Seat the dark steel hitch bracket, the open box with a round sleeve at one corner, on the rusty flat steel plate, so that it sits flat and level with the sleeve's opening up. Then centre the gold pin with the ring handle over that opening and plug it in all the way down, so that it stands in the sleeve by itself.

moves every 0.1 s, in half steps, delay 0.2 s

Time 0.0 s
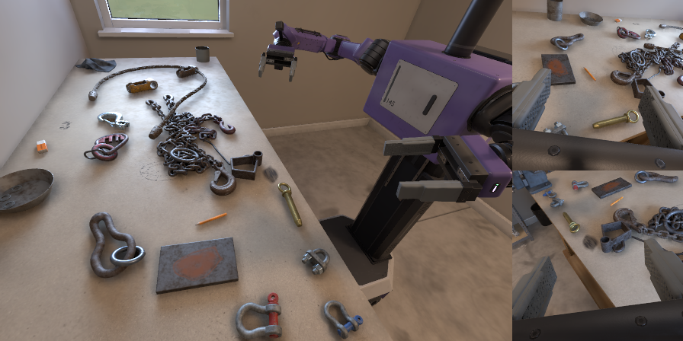C541 R519570455481536409402499520094e599565550 L556559326406527520520495598094e683579302

hold
L492508510500500496500
L478518521499500491500
L457536543498500484500
L437552561499498476500
L422562574499498471500
L417568583498498469500
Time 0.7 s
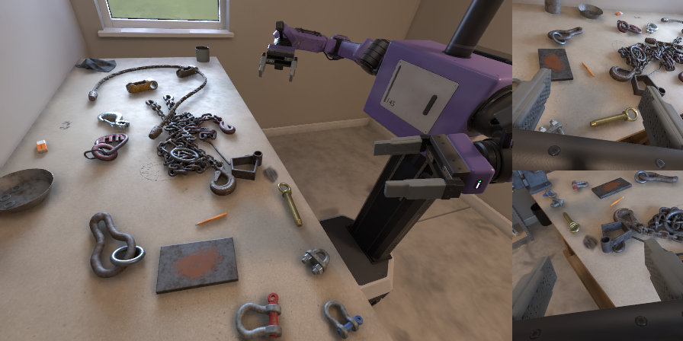C541 R519570455481536409402499520094e599565550 L552563330408532520520495598094e680575299

L414572586496498466500
L413572588496498466485
L413574588496496466500
L414574590498498467480
L414572590498498467500
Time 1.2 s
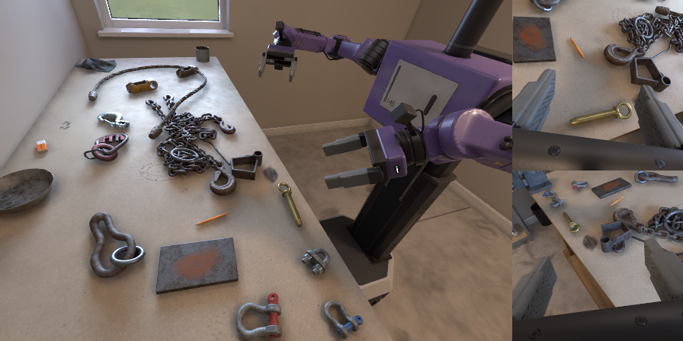C541 R519570455481536409402499520094e599565550 L535576346417552518517492598079e655546290

L415572593499498465486
L415570593499498465500e339464584
L415572593499498465486
L415570593498498467500
L416570591498498467493
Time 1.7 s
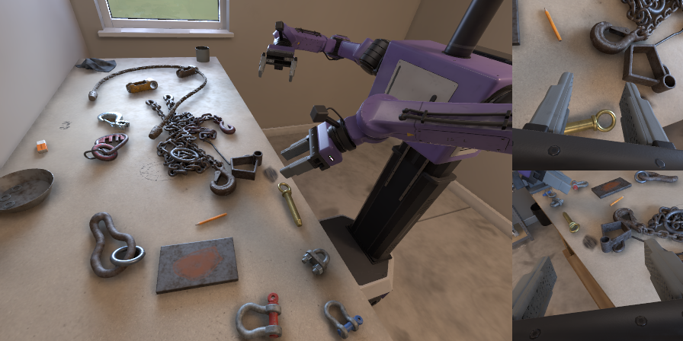C541 R519570455481536409402499520094e599565550 L518591363431571516513490599038e620527301

L419570588499498470500
L425574584500500474500
L437570571499500482500
L452564554
L469546533
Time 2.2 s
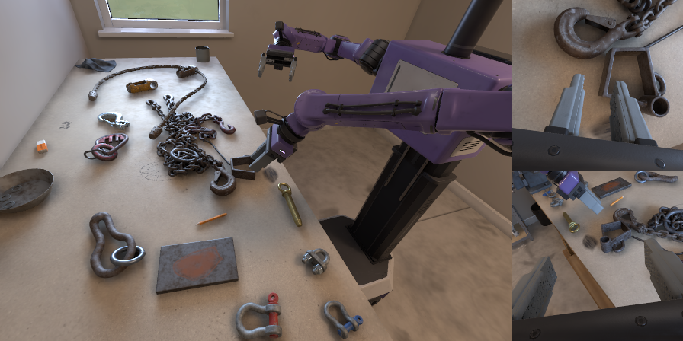C541 R519570455481536409402499520094e599565550 L501606380448584514509489599030e594530321

L484526517
hold
hold
hold
L500500500502500501497
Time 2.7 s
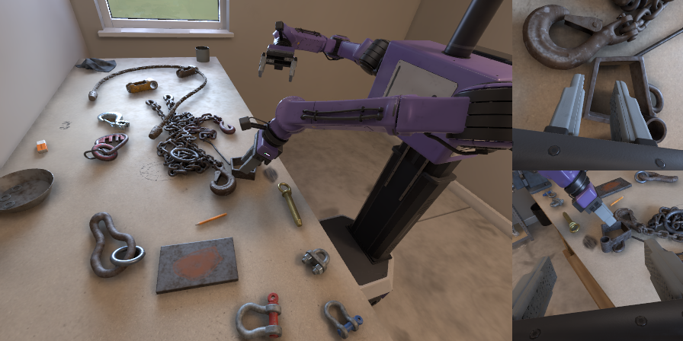C541 R519570455481536409402499520094e599565550 L496613386450586514509489599030e586537330

L498502499
L494504498500498500500
L493506497
L493508497
L494510498
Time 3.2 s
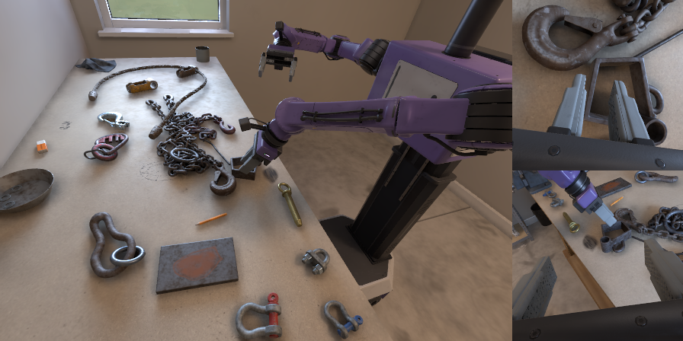C541 R519570455481536409402499520094e599565550 L496613386450585514508489599027e586537330

L496512499
L498514499
L498514499
L500514500
L500514500
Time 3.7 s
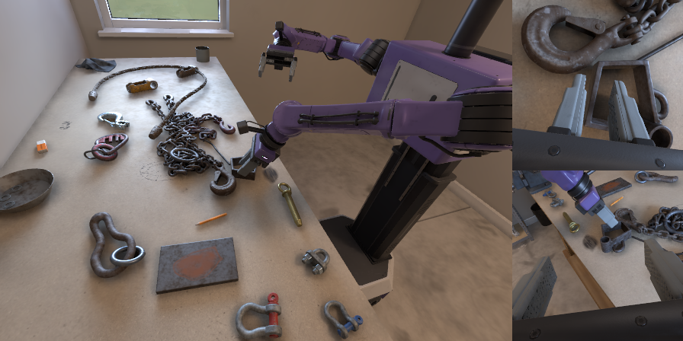C541 R519570455481536409402499520094e599565550 L495616385450586513508489599027e585539331

L500514500
L500514500
L498514499
L500514500
L500514500
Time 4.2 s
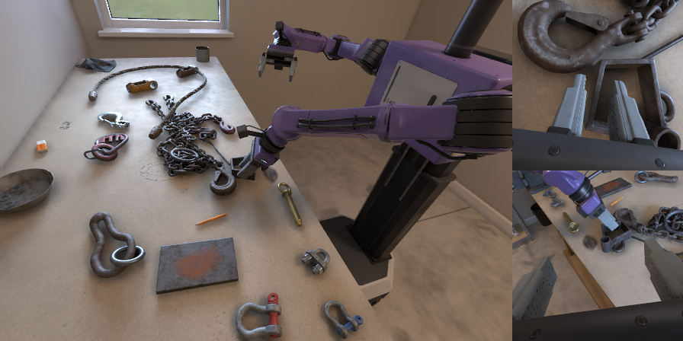C541 R519570455481536409402499520094e599565550 L494619385450586513508489599027e585540332

L500516500
L500512500
L500508500
hold
L500500500500500500473
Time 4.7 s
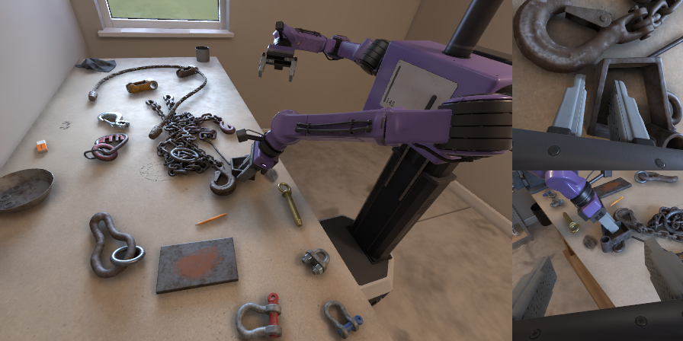C541 R519570455481536409402499520094e599565550 L494621385450586513508489599027e584542332

hold
hold
hold
hold
hold
L501476498
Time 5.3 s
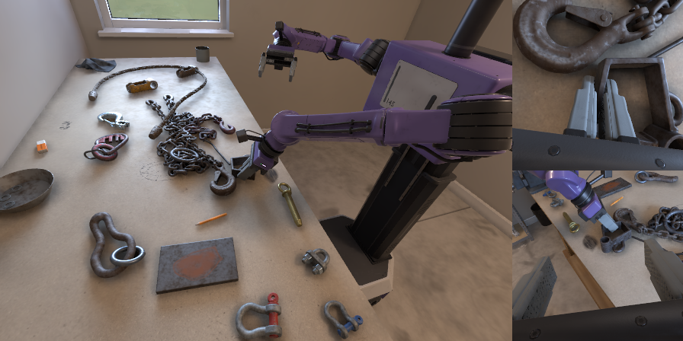C541 R519570455481536409402499520094e599565550 L494622385450586513508489599010e584542332

L500450496
L497418486502498501500
L497400471
L491414438502494501500
L483442404502492501500
L476470378502488501500
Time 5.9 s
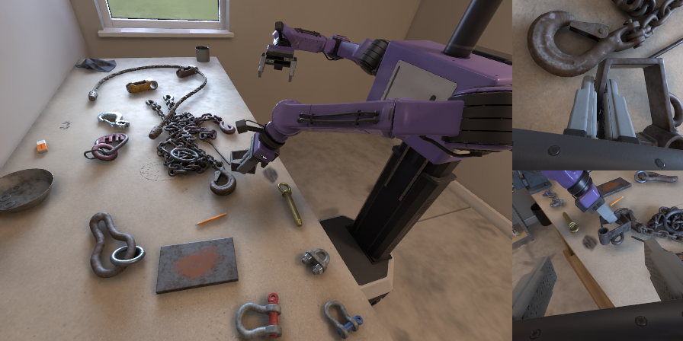C541 R519570455481536409402499520094e599565550 L494612384450586513508490599010e586537330

L472486361502488501500
L472494355502486501500
L473496353500486500500
L473498353500486500500
L473498353500486500500
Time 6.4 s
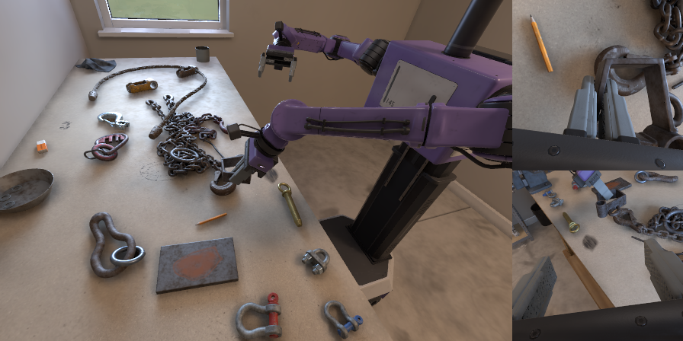C541 R519570455481536409402499520094e599565550 L489605361449586509501490599010e591537322

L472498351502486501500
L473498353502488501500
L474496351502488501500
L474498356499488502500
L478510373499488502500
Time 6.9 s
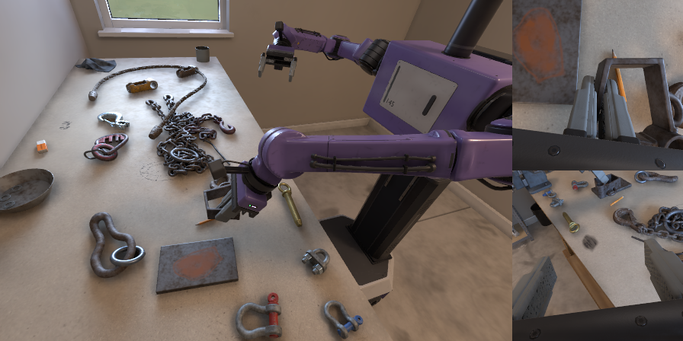C541 R519570455481536409402499520094e599565550 L483606331449586505492490599010e593543317

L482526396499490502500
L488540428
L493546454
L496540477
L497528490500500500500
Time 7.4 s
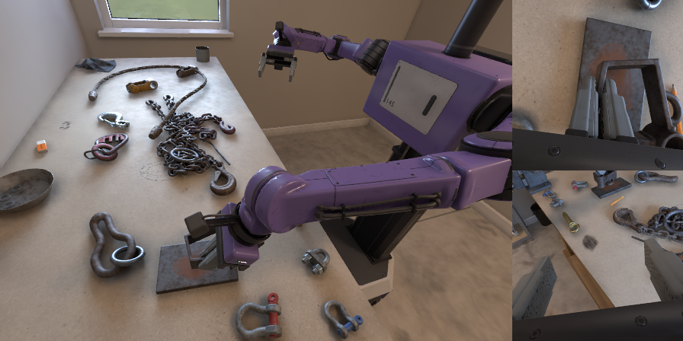C541 R519570455481536409402499520094e599565550 L479609307448586501485490598000e590551320

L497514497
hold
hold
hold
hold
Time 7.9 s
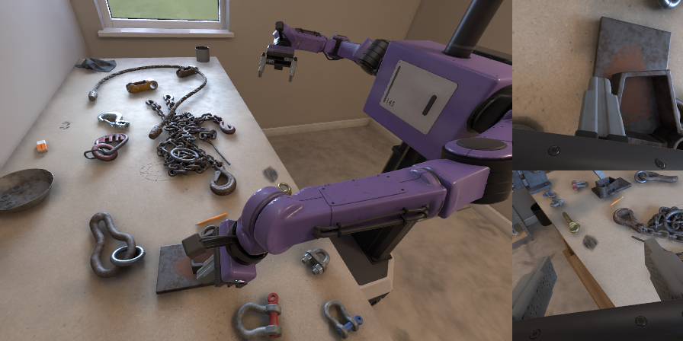C541 R519570455481536409402499520094e599565550 L478614304448586501485489598000e588556322

L500484500
L501468503500500500534
L503454514501498503500
L505456526500498504500
L507472537500496506500
L507492535500496506500
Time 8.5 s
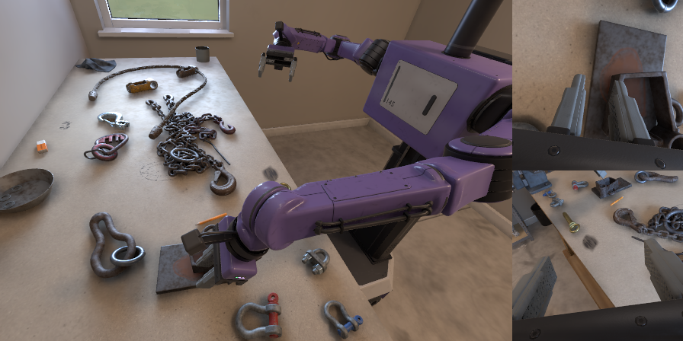C541 R519570455481536409402499520094e599565550 L478611304448585501484489598034e589554321

L507504526
hold
hold
hold
hold
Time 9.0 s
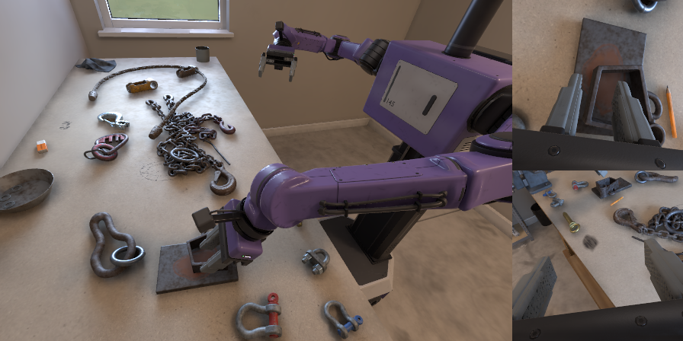C541 R519570455481536409402499520094e599565550 L479608310445584500483489598034e592549317

L500500500500500500497
L499504502
L499508502
L499512502
L499514502
L499514502
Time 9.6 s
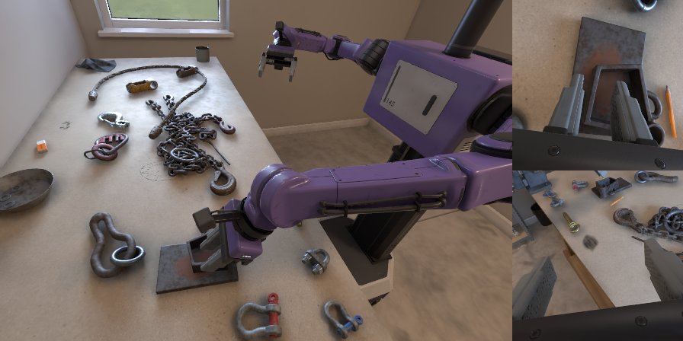C541 R519570455481536409402499520094e599565550 L479608311445584500483489598031e592549317

L500514500
L500514500
L500514500
L500514500
L500514500
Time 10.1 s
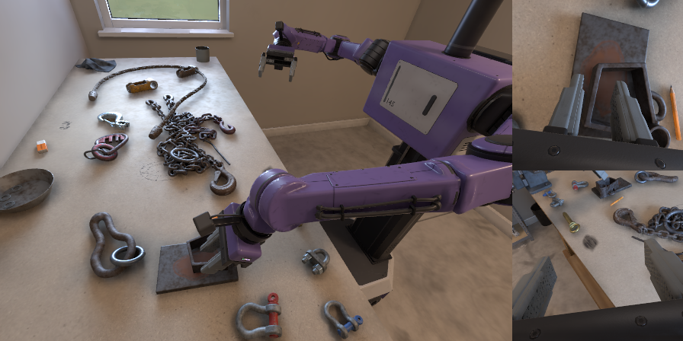C541 R519570455481536409402499520094e599565550 L479611311445584500483489598031e592551317

L500514500
L500514500
L500514500
L500514500
L498514499
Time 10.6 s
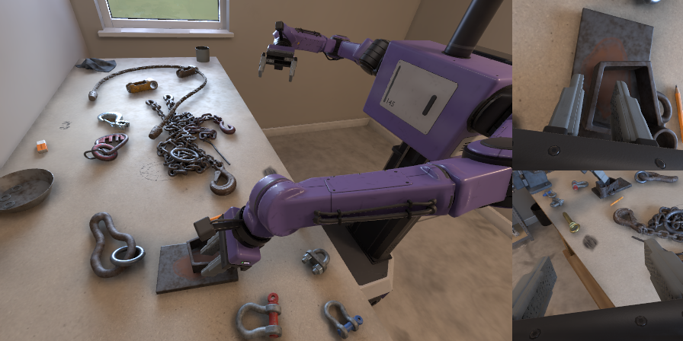C541 R519570455481536409402499520094e599565550 L479614311445584500483489598031e592552317

L498514499
L498514499
L500514500
hold
hold
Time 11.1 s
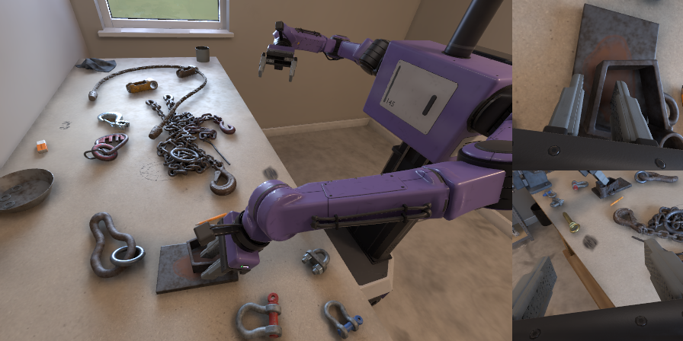C541 R519570455481536409402499520094e599565550 L479617311445584500483489598031e591554318

L500502500
L500502500500500500469
hold
hold
hold
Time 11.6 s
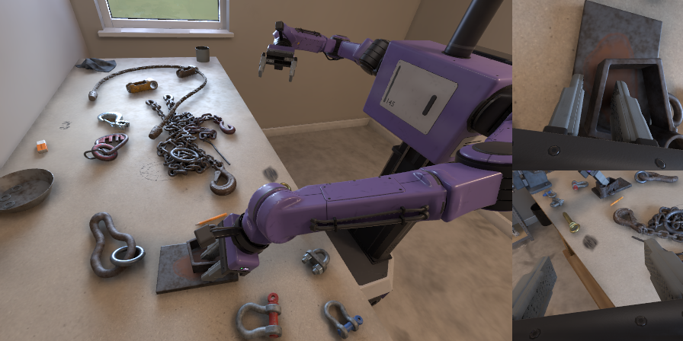C541 R519570455481536409402499520094e599565550 L479618311445584500483489598029e591555318

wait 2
L500486500
L497474497502504501500
L492470488500508500500
L489476480502512501500
L487484473502514501500
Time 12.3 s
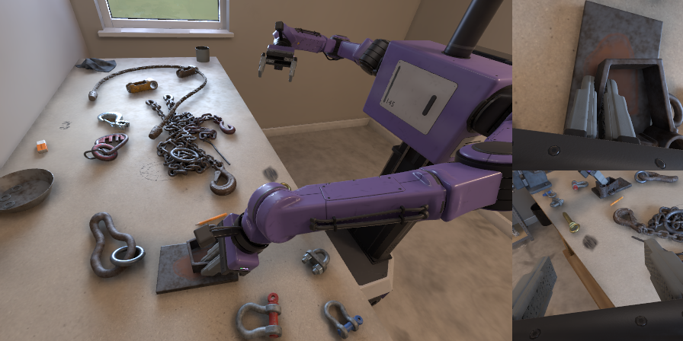C541 R519570455481536409402499520094e599565550 L479618310445584499483490598010e591554318

L487492473502514501500
L490496481501510503500
hold
hold
hold
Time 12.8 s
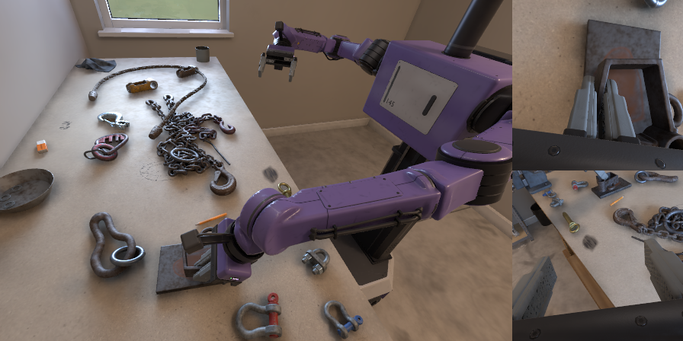C541 R519570455481536409402499520094e599565550 L476615306446584505492489599010e587558324

hold
hold
L502496501503500499500
hold
L504504501
L504514501502498501500
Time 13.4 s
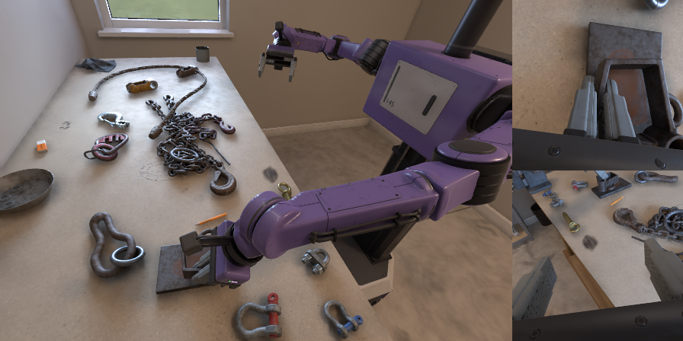C541 R519570455481536409402499520094e599565550 L476615305445584505492490599010e587558324

L503520499
L503518499
L502510501
hold
hold
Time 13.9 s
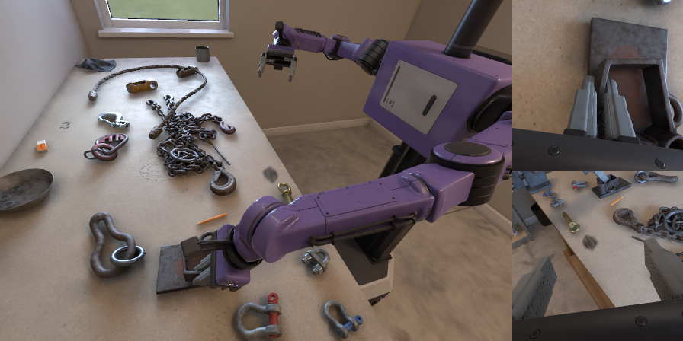C541 R519570455481536409402499520094e599565550 L476618305445584505492489599010e586560325

hold
hold
L500498500
hold
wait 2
L500500500500500500522
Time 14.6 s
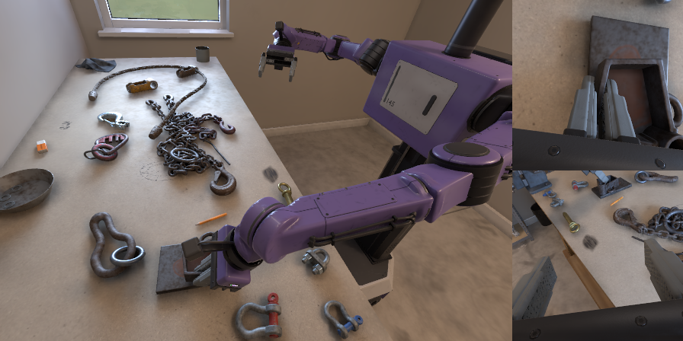C541 R519570455481536409402499520094e599565550 L476618305445584505492489599010e586560325

hold
hold
hold
hold
hold
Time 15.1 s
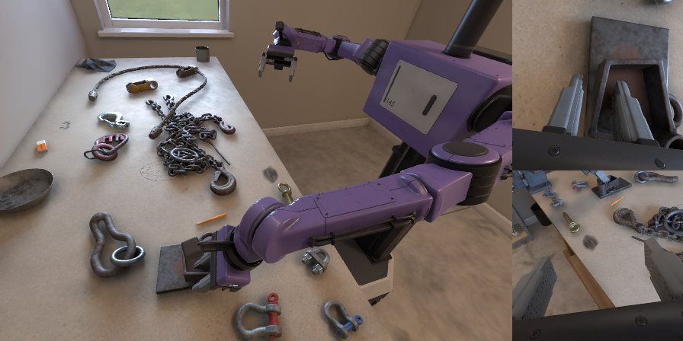C541 R519570455481536409402499520094e599565550 L476618305445584505492489599032e586560325

L504478501498504499500
L507456505497508497500
L513434512492514493500
L521430522490520487503
L531446534485528483500
L542470545483532478503
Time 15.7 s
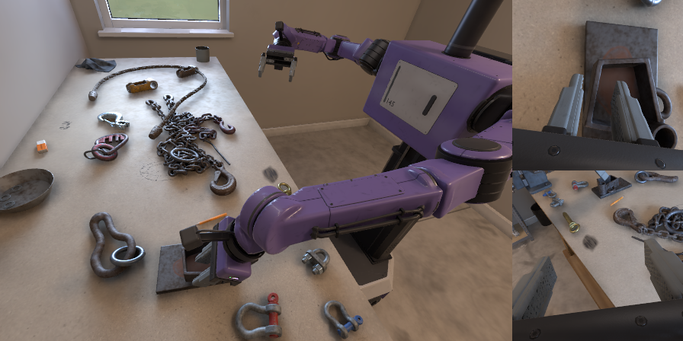C541 R519570455481536409402499520094e599565550 L477612306447585505496492600032e587557324

L549490550479536477500
L554500554478538474500
L554500554478538474500
L554500554478538474504
L554500554480538475500
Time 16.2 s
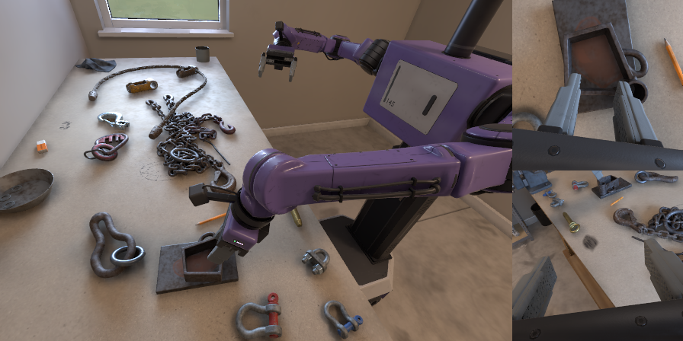C541 R519570455481536409402499520094e599565550 L485607315461592504519504598037e590548320

L554502554480540475500
L554502554480540475500
L554502552478540474504
L553502551477538476500
L551502549477538476500
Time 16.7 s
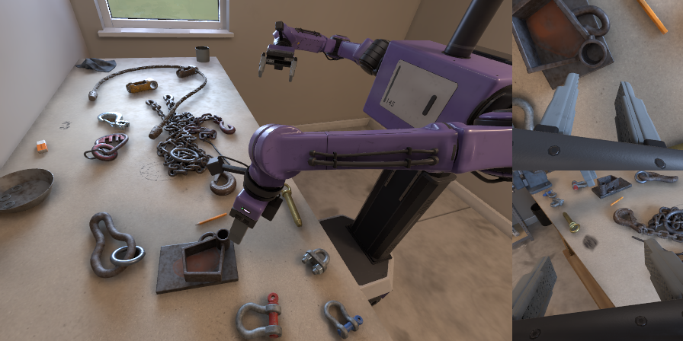C541 R519570455481536409402499520094e599565550 L496607326478597499545512588045e591541320

L551502549477538476500
L551502549478538474503
L550502548478538474500
L550504548480538475500
L548504547480538475500
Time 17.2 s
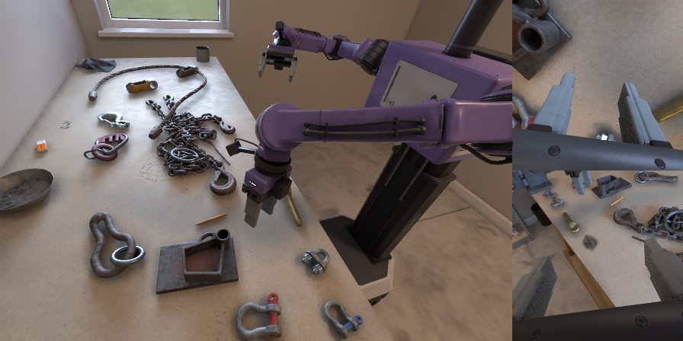C541 R519570455481536409402499520094e599565550 L506607336492599487569515571048e590535324

L548504547480538475504
L548502547477538476500
L548504547477538476500
L548502547477538476500
L546504547479538477500
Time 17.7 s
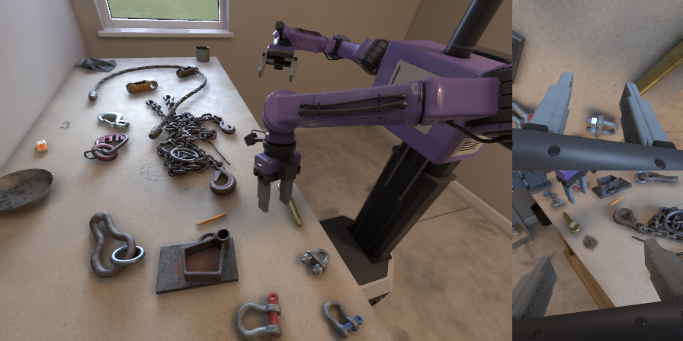C541 R519570455481536409402499520094e599565550 L516608346503596473587510548052e589530330

L547510549481534477500
L547520549484528481503
L542532545488518487500
L536536538494510493500
L524530527
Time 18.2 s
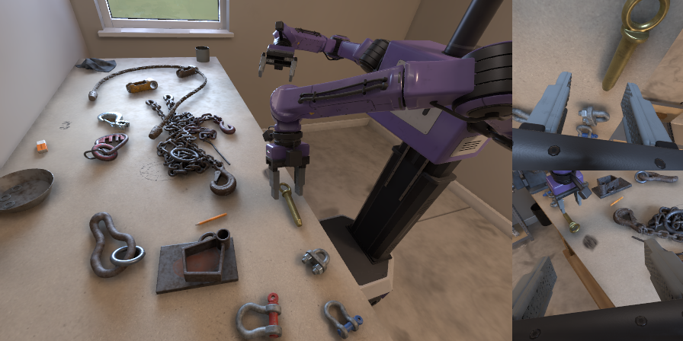C541 R519570455481536409402499520094e599565550 L525610355509591459597502525055e586527339

hold
hold
hold
hold
L500500500500500500497
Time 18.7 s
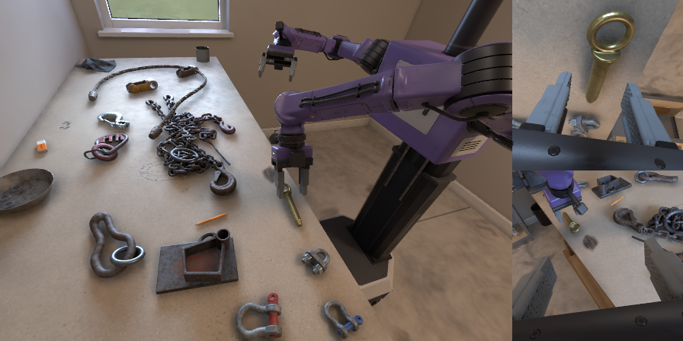C541 R519570455481536409402499520094e599565550 L528614360510590457597500522055e585528341

L501504498
L501508498
L501512498500502500500
L499514497500502500497
L499514497
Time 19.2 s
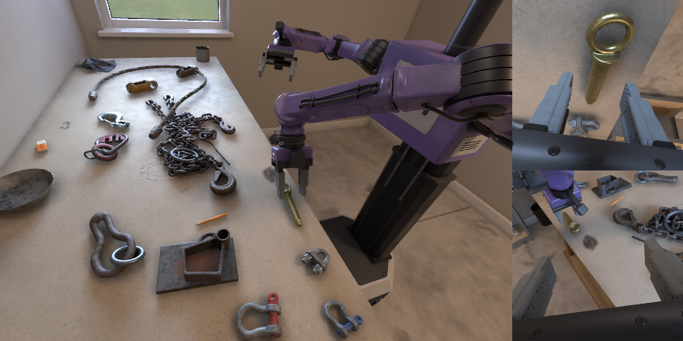C541 R519570455481536409402499520094e599565550 L529615360510590457597500522052e585528341

L499514497
L501514498
L501514498
L501514496
L501512496
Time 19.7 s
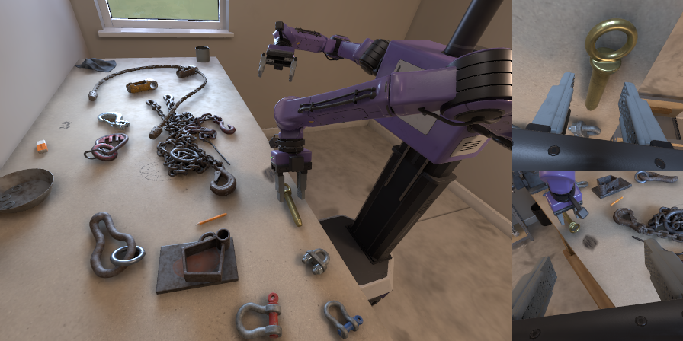C541 R519570455481536409402499520094e599565550 L528618359510590457598500522049e585530341

L500512496
L501514496
L501514496
L501514496
hold
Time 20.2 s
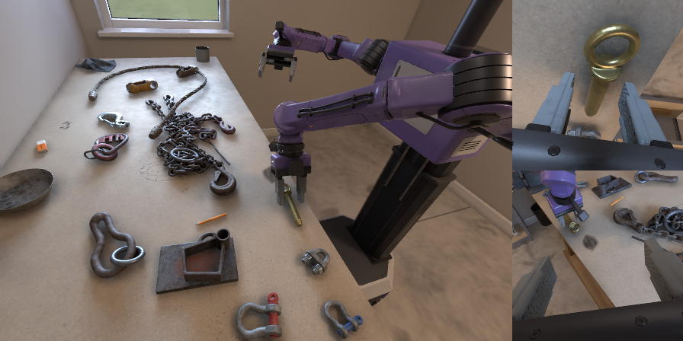C541 R519570455481536409402499520094e599565550 L529621358509590457598500522049e584531340

hold
hold
L500500500500502500460
L500500500500502500460
L500500500500500500460
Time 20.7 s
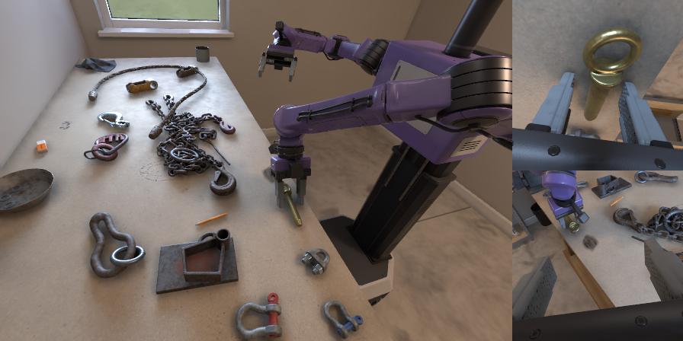C541 R519570455481536409402499520094e599565550 L529622358509590457598500522049e584532340

L500500500500500500482
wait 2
L496478499505496504500
L491454494509492510500
L483432489515486517500
L478426485519480523500
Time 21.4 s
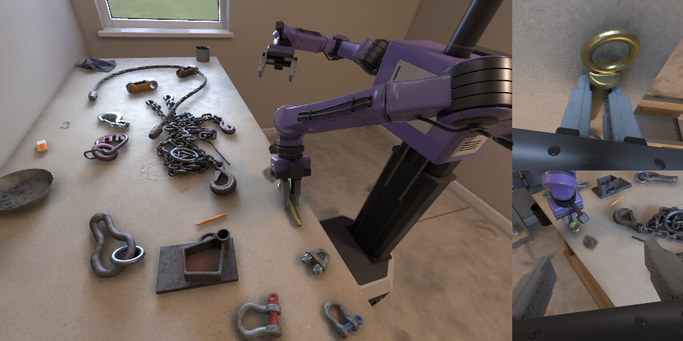C541 R519570455481536409402499520094e599565550 L529622358509590457598500521018e584532340

L470436477522476526500
L465454475525474529500
L460466471525474529500
L458474470526474532500
L459474468526474532500
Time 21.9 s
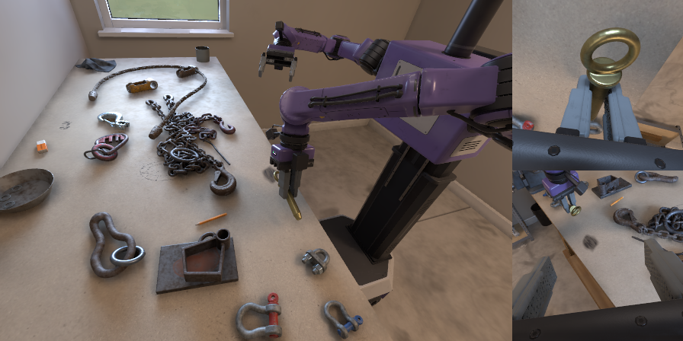C541 R519570455481536409402499520094e599565550 L524610355500595470593511535018e590527330

L461474469526474532500
L461472469526474532500
L458472470526472532500
L458472470526472532500
L458472470526472532500
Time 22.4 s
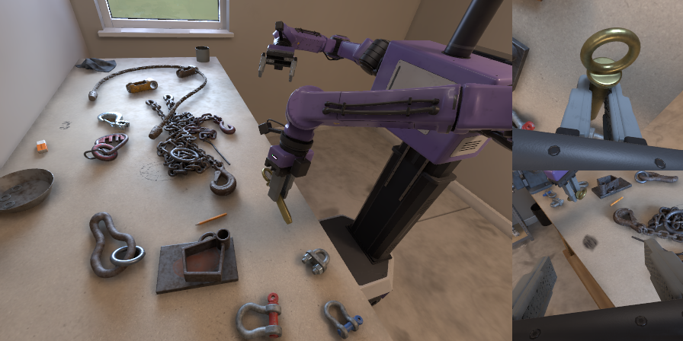C541 R519570455481536409402499520094e599565550 L516605349483598486581522554018e597529319

L461472469526474532500
L461472469526474532500e532514463
L461472469526474532500
L461470469528474533500
L461470469528472533500
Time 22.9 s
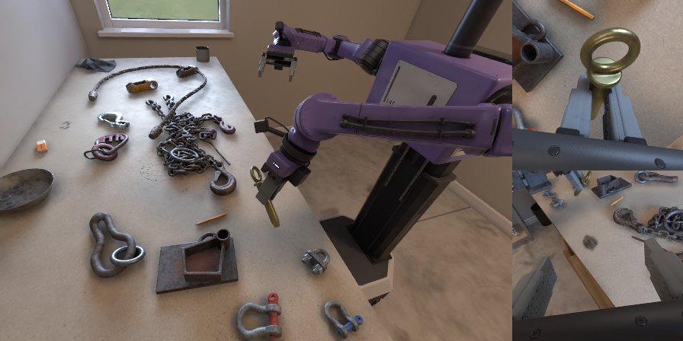C541 R519570455481536409402499520094e599565550 L507600343463593498564527572018e603532311

L463470470526472532500
L463470470526472532500
L463472470526474532500
L464470471526474532500
L464472471526474532500
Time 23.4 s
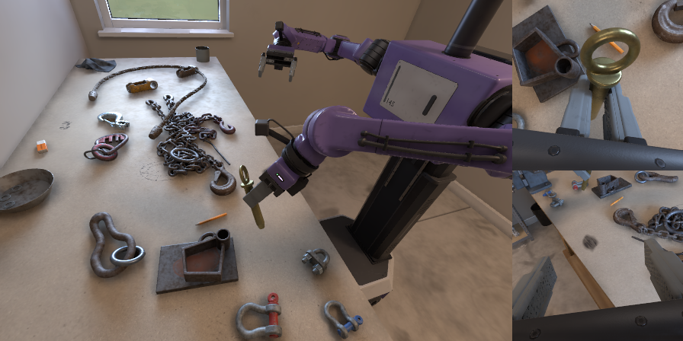C541 R519570455481536409402499520094e599565550 L499594337444582505543524587018e608536305

L465470469526474532500
L465470469526474532500
L466470467525472534500
L465470469526474532500
L469474470524476531500
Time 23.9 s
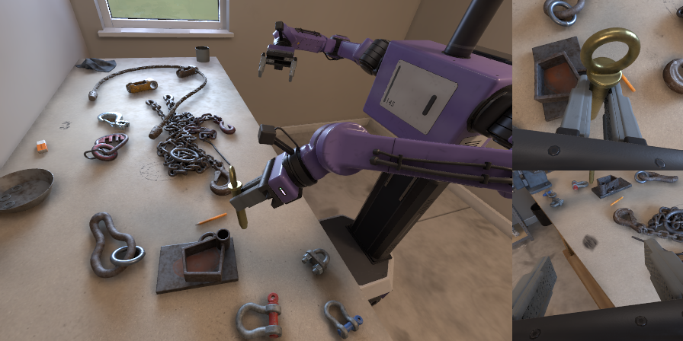C541 R519570455481536409402499520094e599565550 L492589330426567507522514597018e612541301

L474484474520480525500
L481504482514486519500
L491522490
L497524497
L500516500501498503500
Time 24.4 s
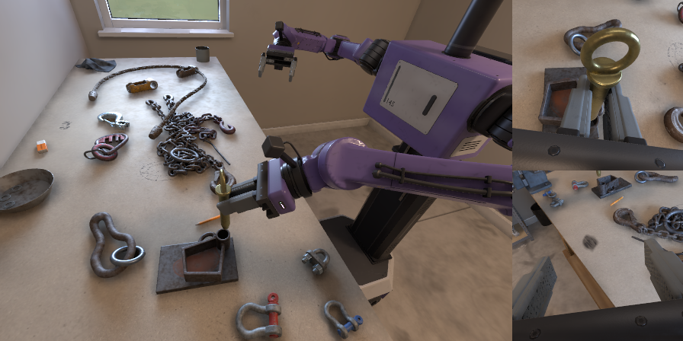C541 R519570455481536409402499520094e599565550 L485585325414550503505501600018e613546300

hold
L502500501
hold
hold
hold
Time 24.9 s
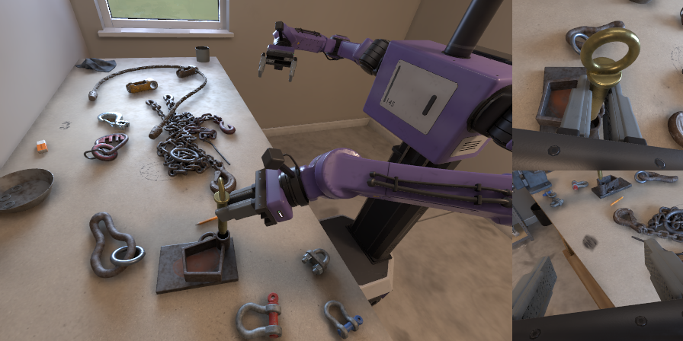C541 R519570455481536409402499520094e599565550 L485589324413549502503500600018e612548299

hold
hold
L503496499
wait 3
L499498502
L499502504
L500506506
L500510506
L501510507
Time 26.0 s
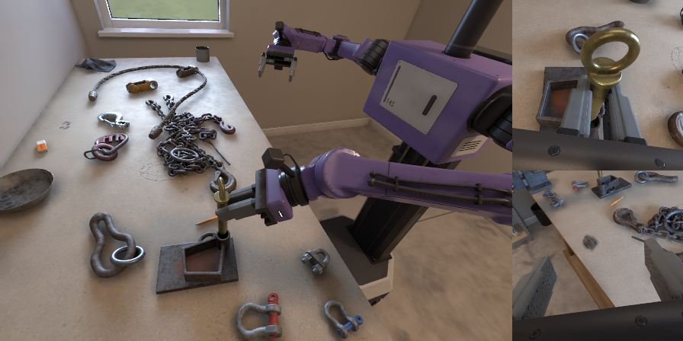C541 R519570455481536409402499520094e599565550 L485589324413549502503500600018e612548299

L501512507
L502512505
L500514504
L501512503
L500512500
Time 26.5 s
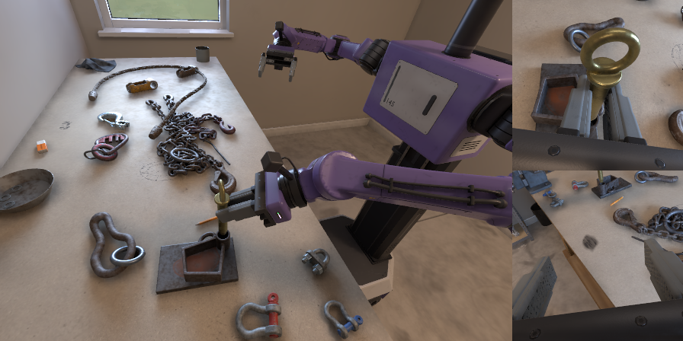C541 R519570455481536409402499520094e599565550 L485591326413549502503500600018e612549300

L502512501
L502514501
L502514501
L500514500
L500512500
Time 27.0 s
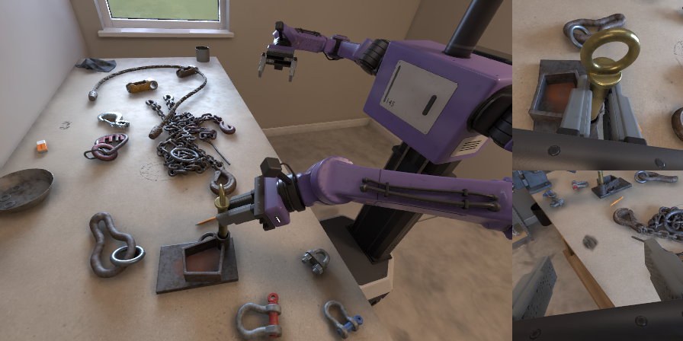C541 R519570455481536409402499520094e599565550 L485595326413549502503500600018e611551300

L500512500
L502512501
L502512501
L502514501
L500514500
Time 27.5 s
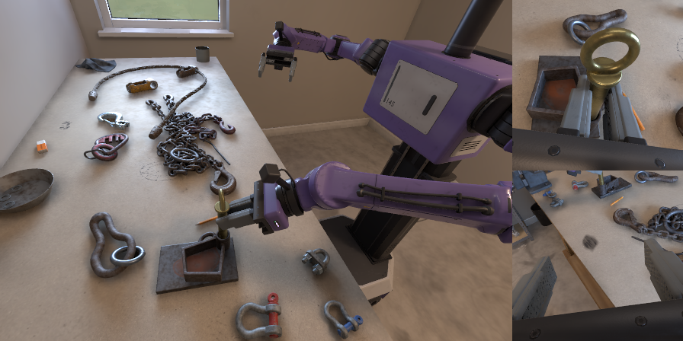C541 R519570455481536409402499520094e599565550 L485598326413549502503500600018e611552300

L500514500
L500512500
L502512501
L502512501
L502514501
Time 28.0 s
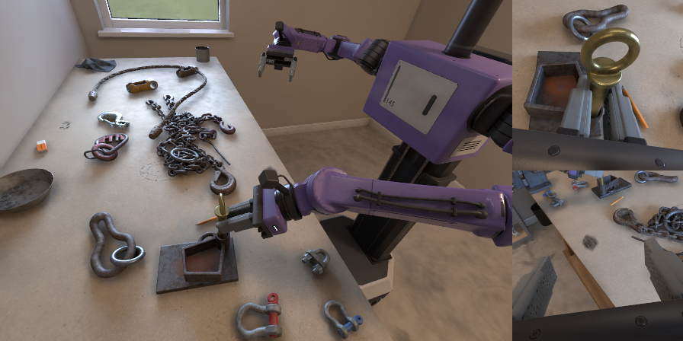C541 R519570455481536409402499520094e599565550 L485601326413549502503500600018e611554300

L502514501
L502514501
L502512501
L503512499
L503514499
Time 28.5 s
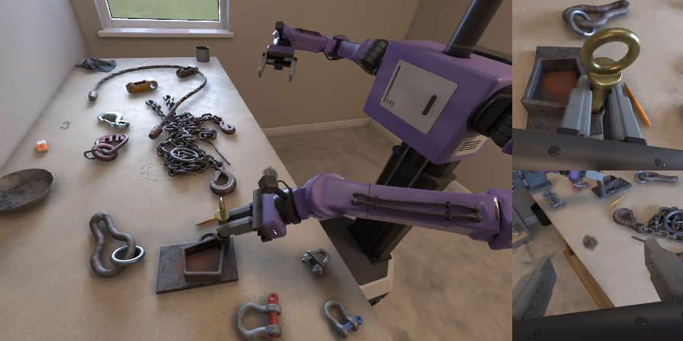C541 R519570455481536409402499520094e599565550 L485603326413548502503500600018e610556300

L500500500
hold
hold
hold
hold
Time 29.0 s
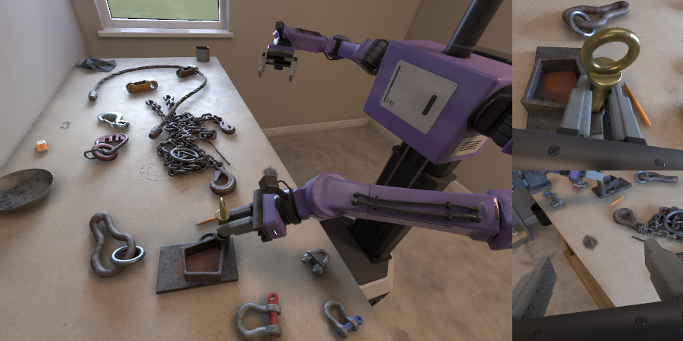C541 R519570455481536409402499520094e599565550 L485603326412548502503500600018e611556300

hold
L500500500500500500532
hold
L501500498
hold
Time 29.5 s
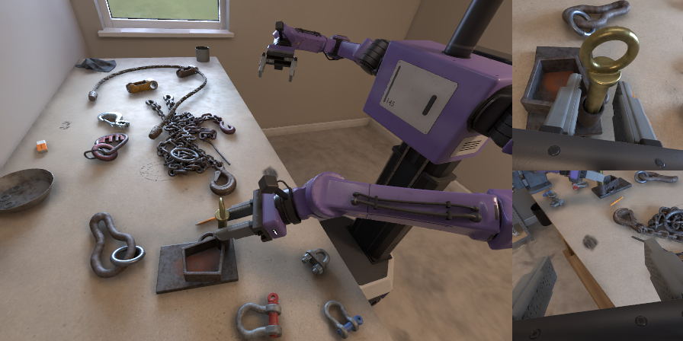C541 R519570455481536409402499520094e599565550 L485603326412548502503500600049e610556300

L505498498501500498506
L520486499
L539472499500500500510
L564454498
L581440496500500500510
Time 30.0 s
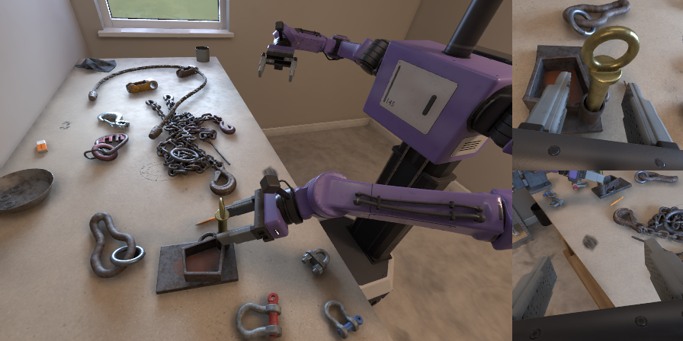C541 R519570455481536409402499520094e599565550 L486603326413549503503500600066e611555300

L591434498
L589434499500500500504
L575446500
L556460499
L532478500
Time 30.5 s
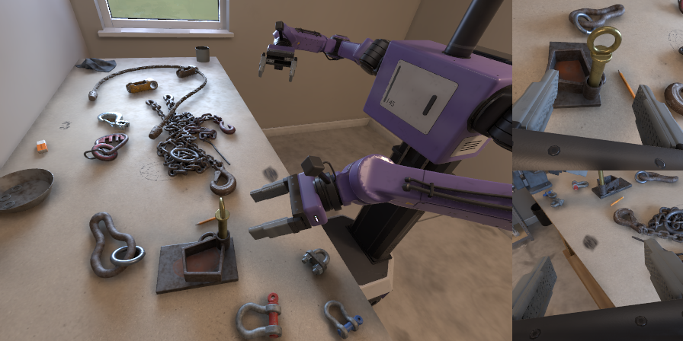C541 R519570455481536409402499520094e599565550 L502591325412548502503500600080e625551293

L515488500
hold
hold
L500500500
hold
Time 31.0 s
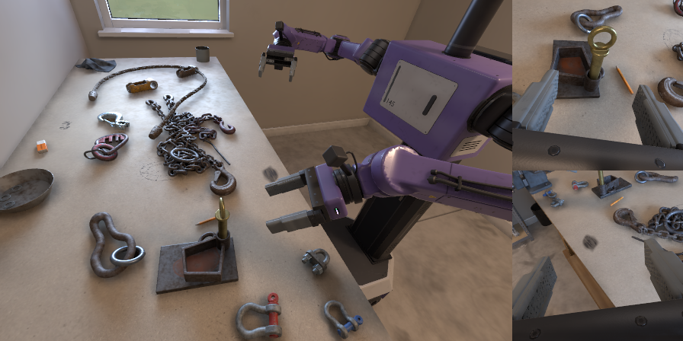C541 R519570455481536409402499520094e599565550 L508587325413548502503500600080e632549291

hold
hold
hold
hold
L500500500
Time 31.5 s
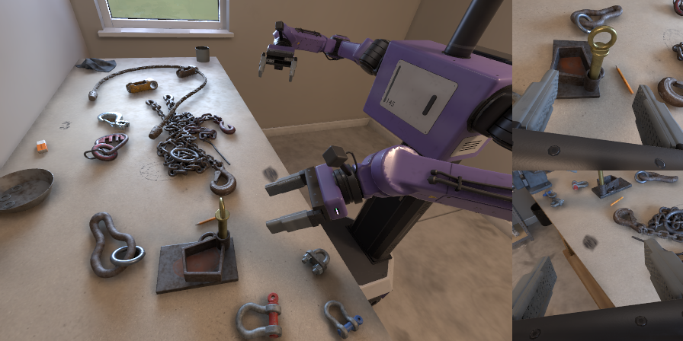C541 R519570455481536409402499520094e599565550 L508587325413548502503500600080e632549291

hold
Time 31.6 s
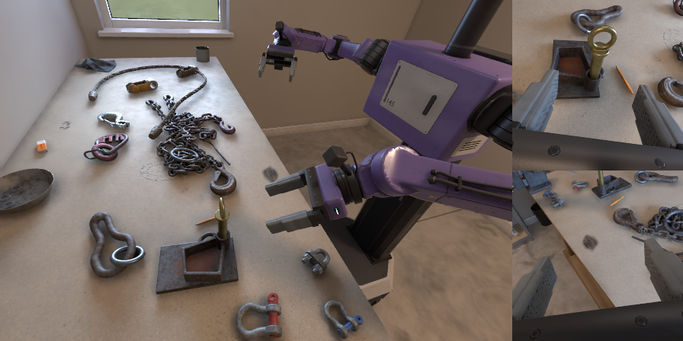C541 R519570455481536409402499520094e599565550 L508587325413548502503500600080e632549291

hold
hold
hold
hold
L500500500
done
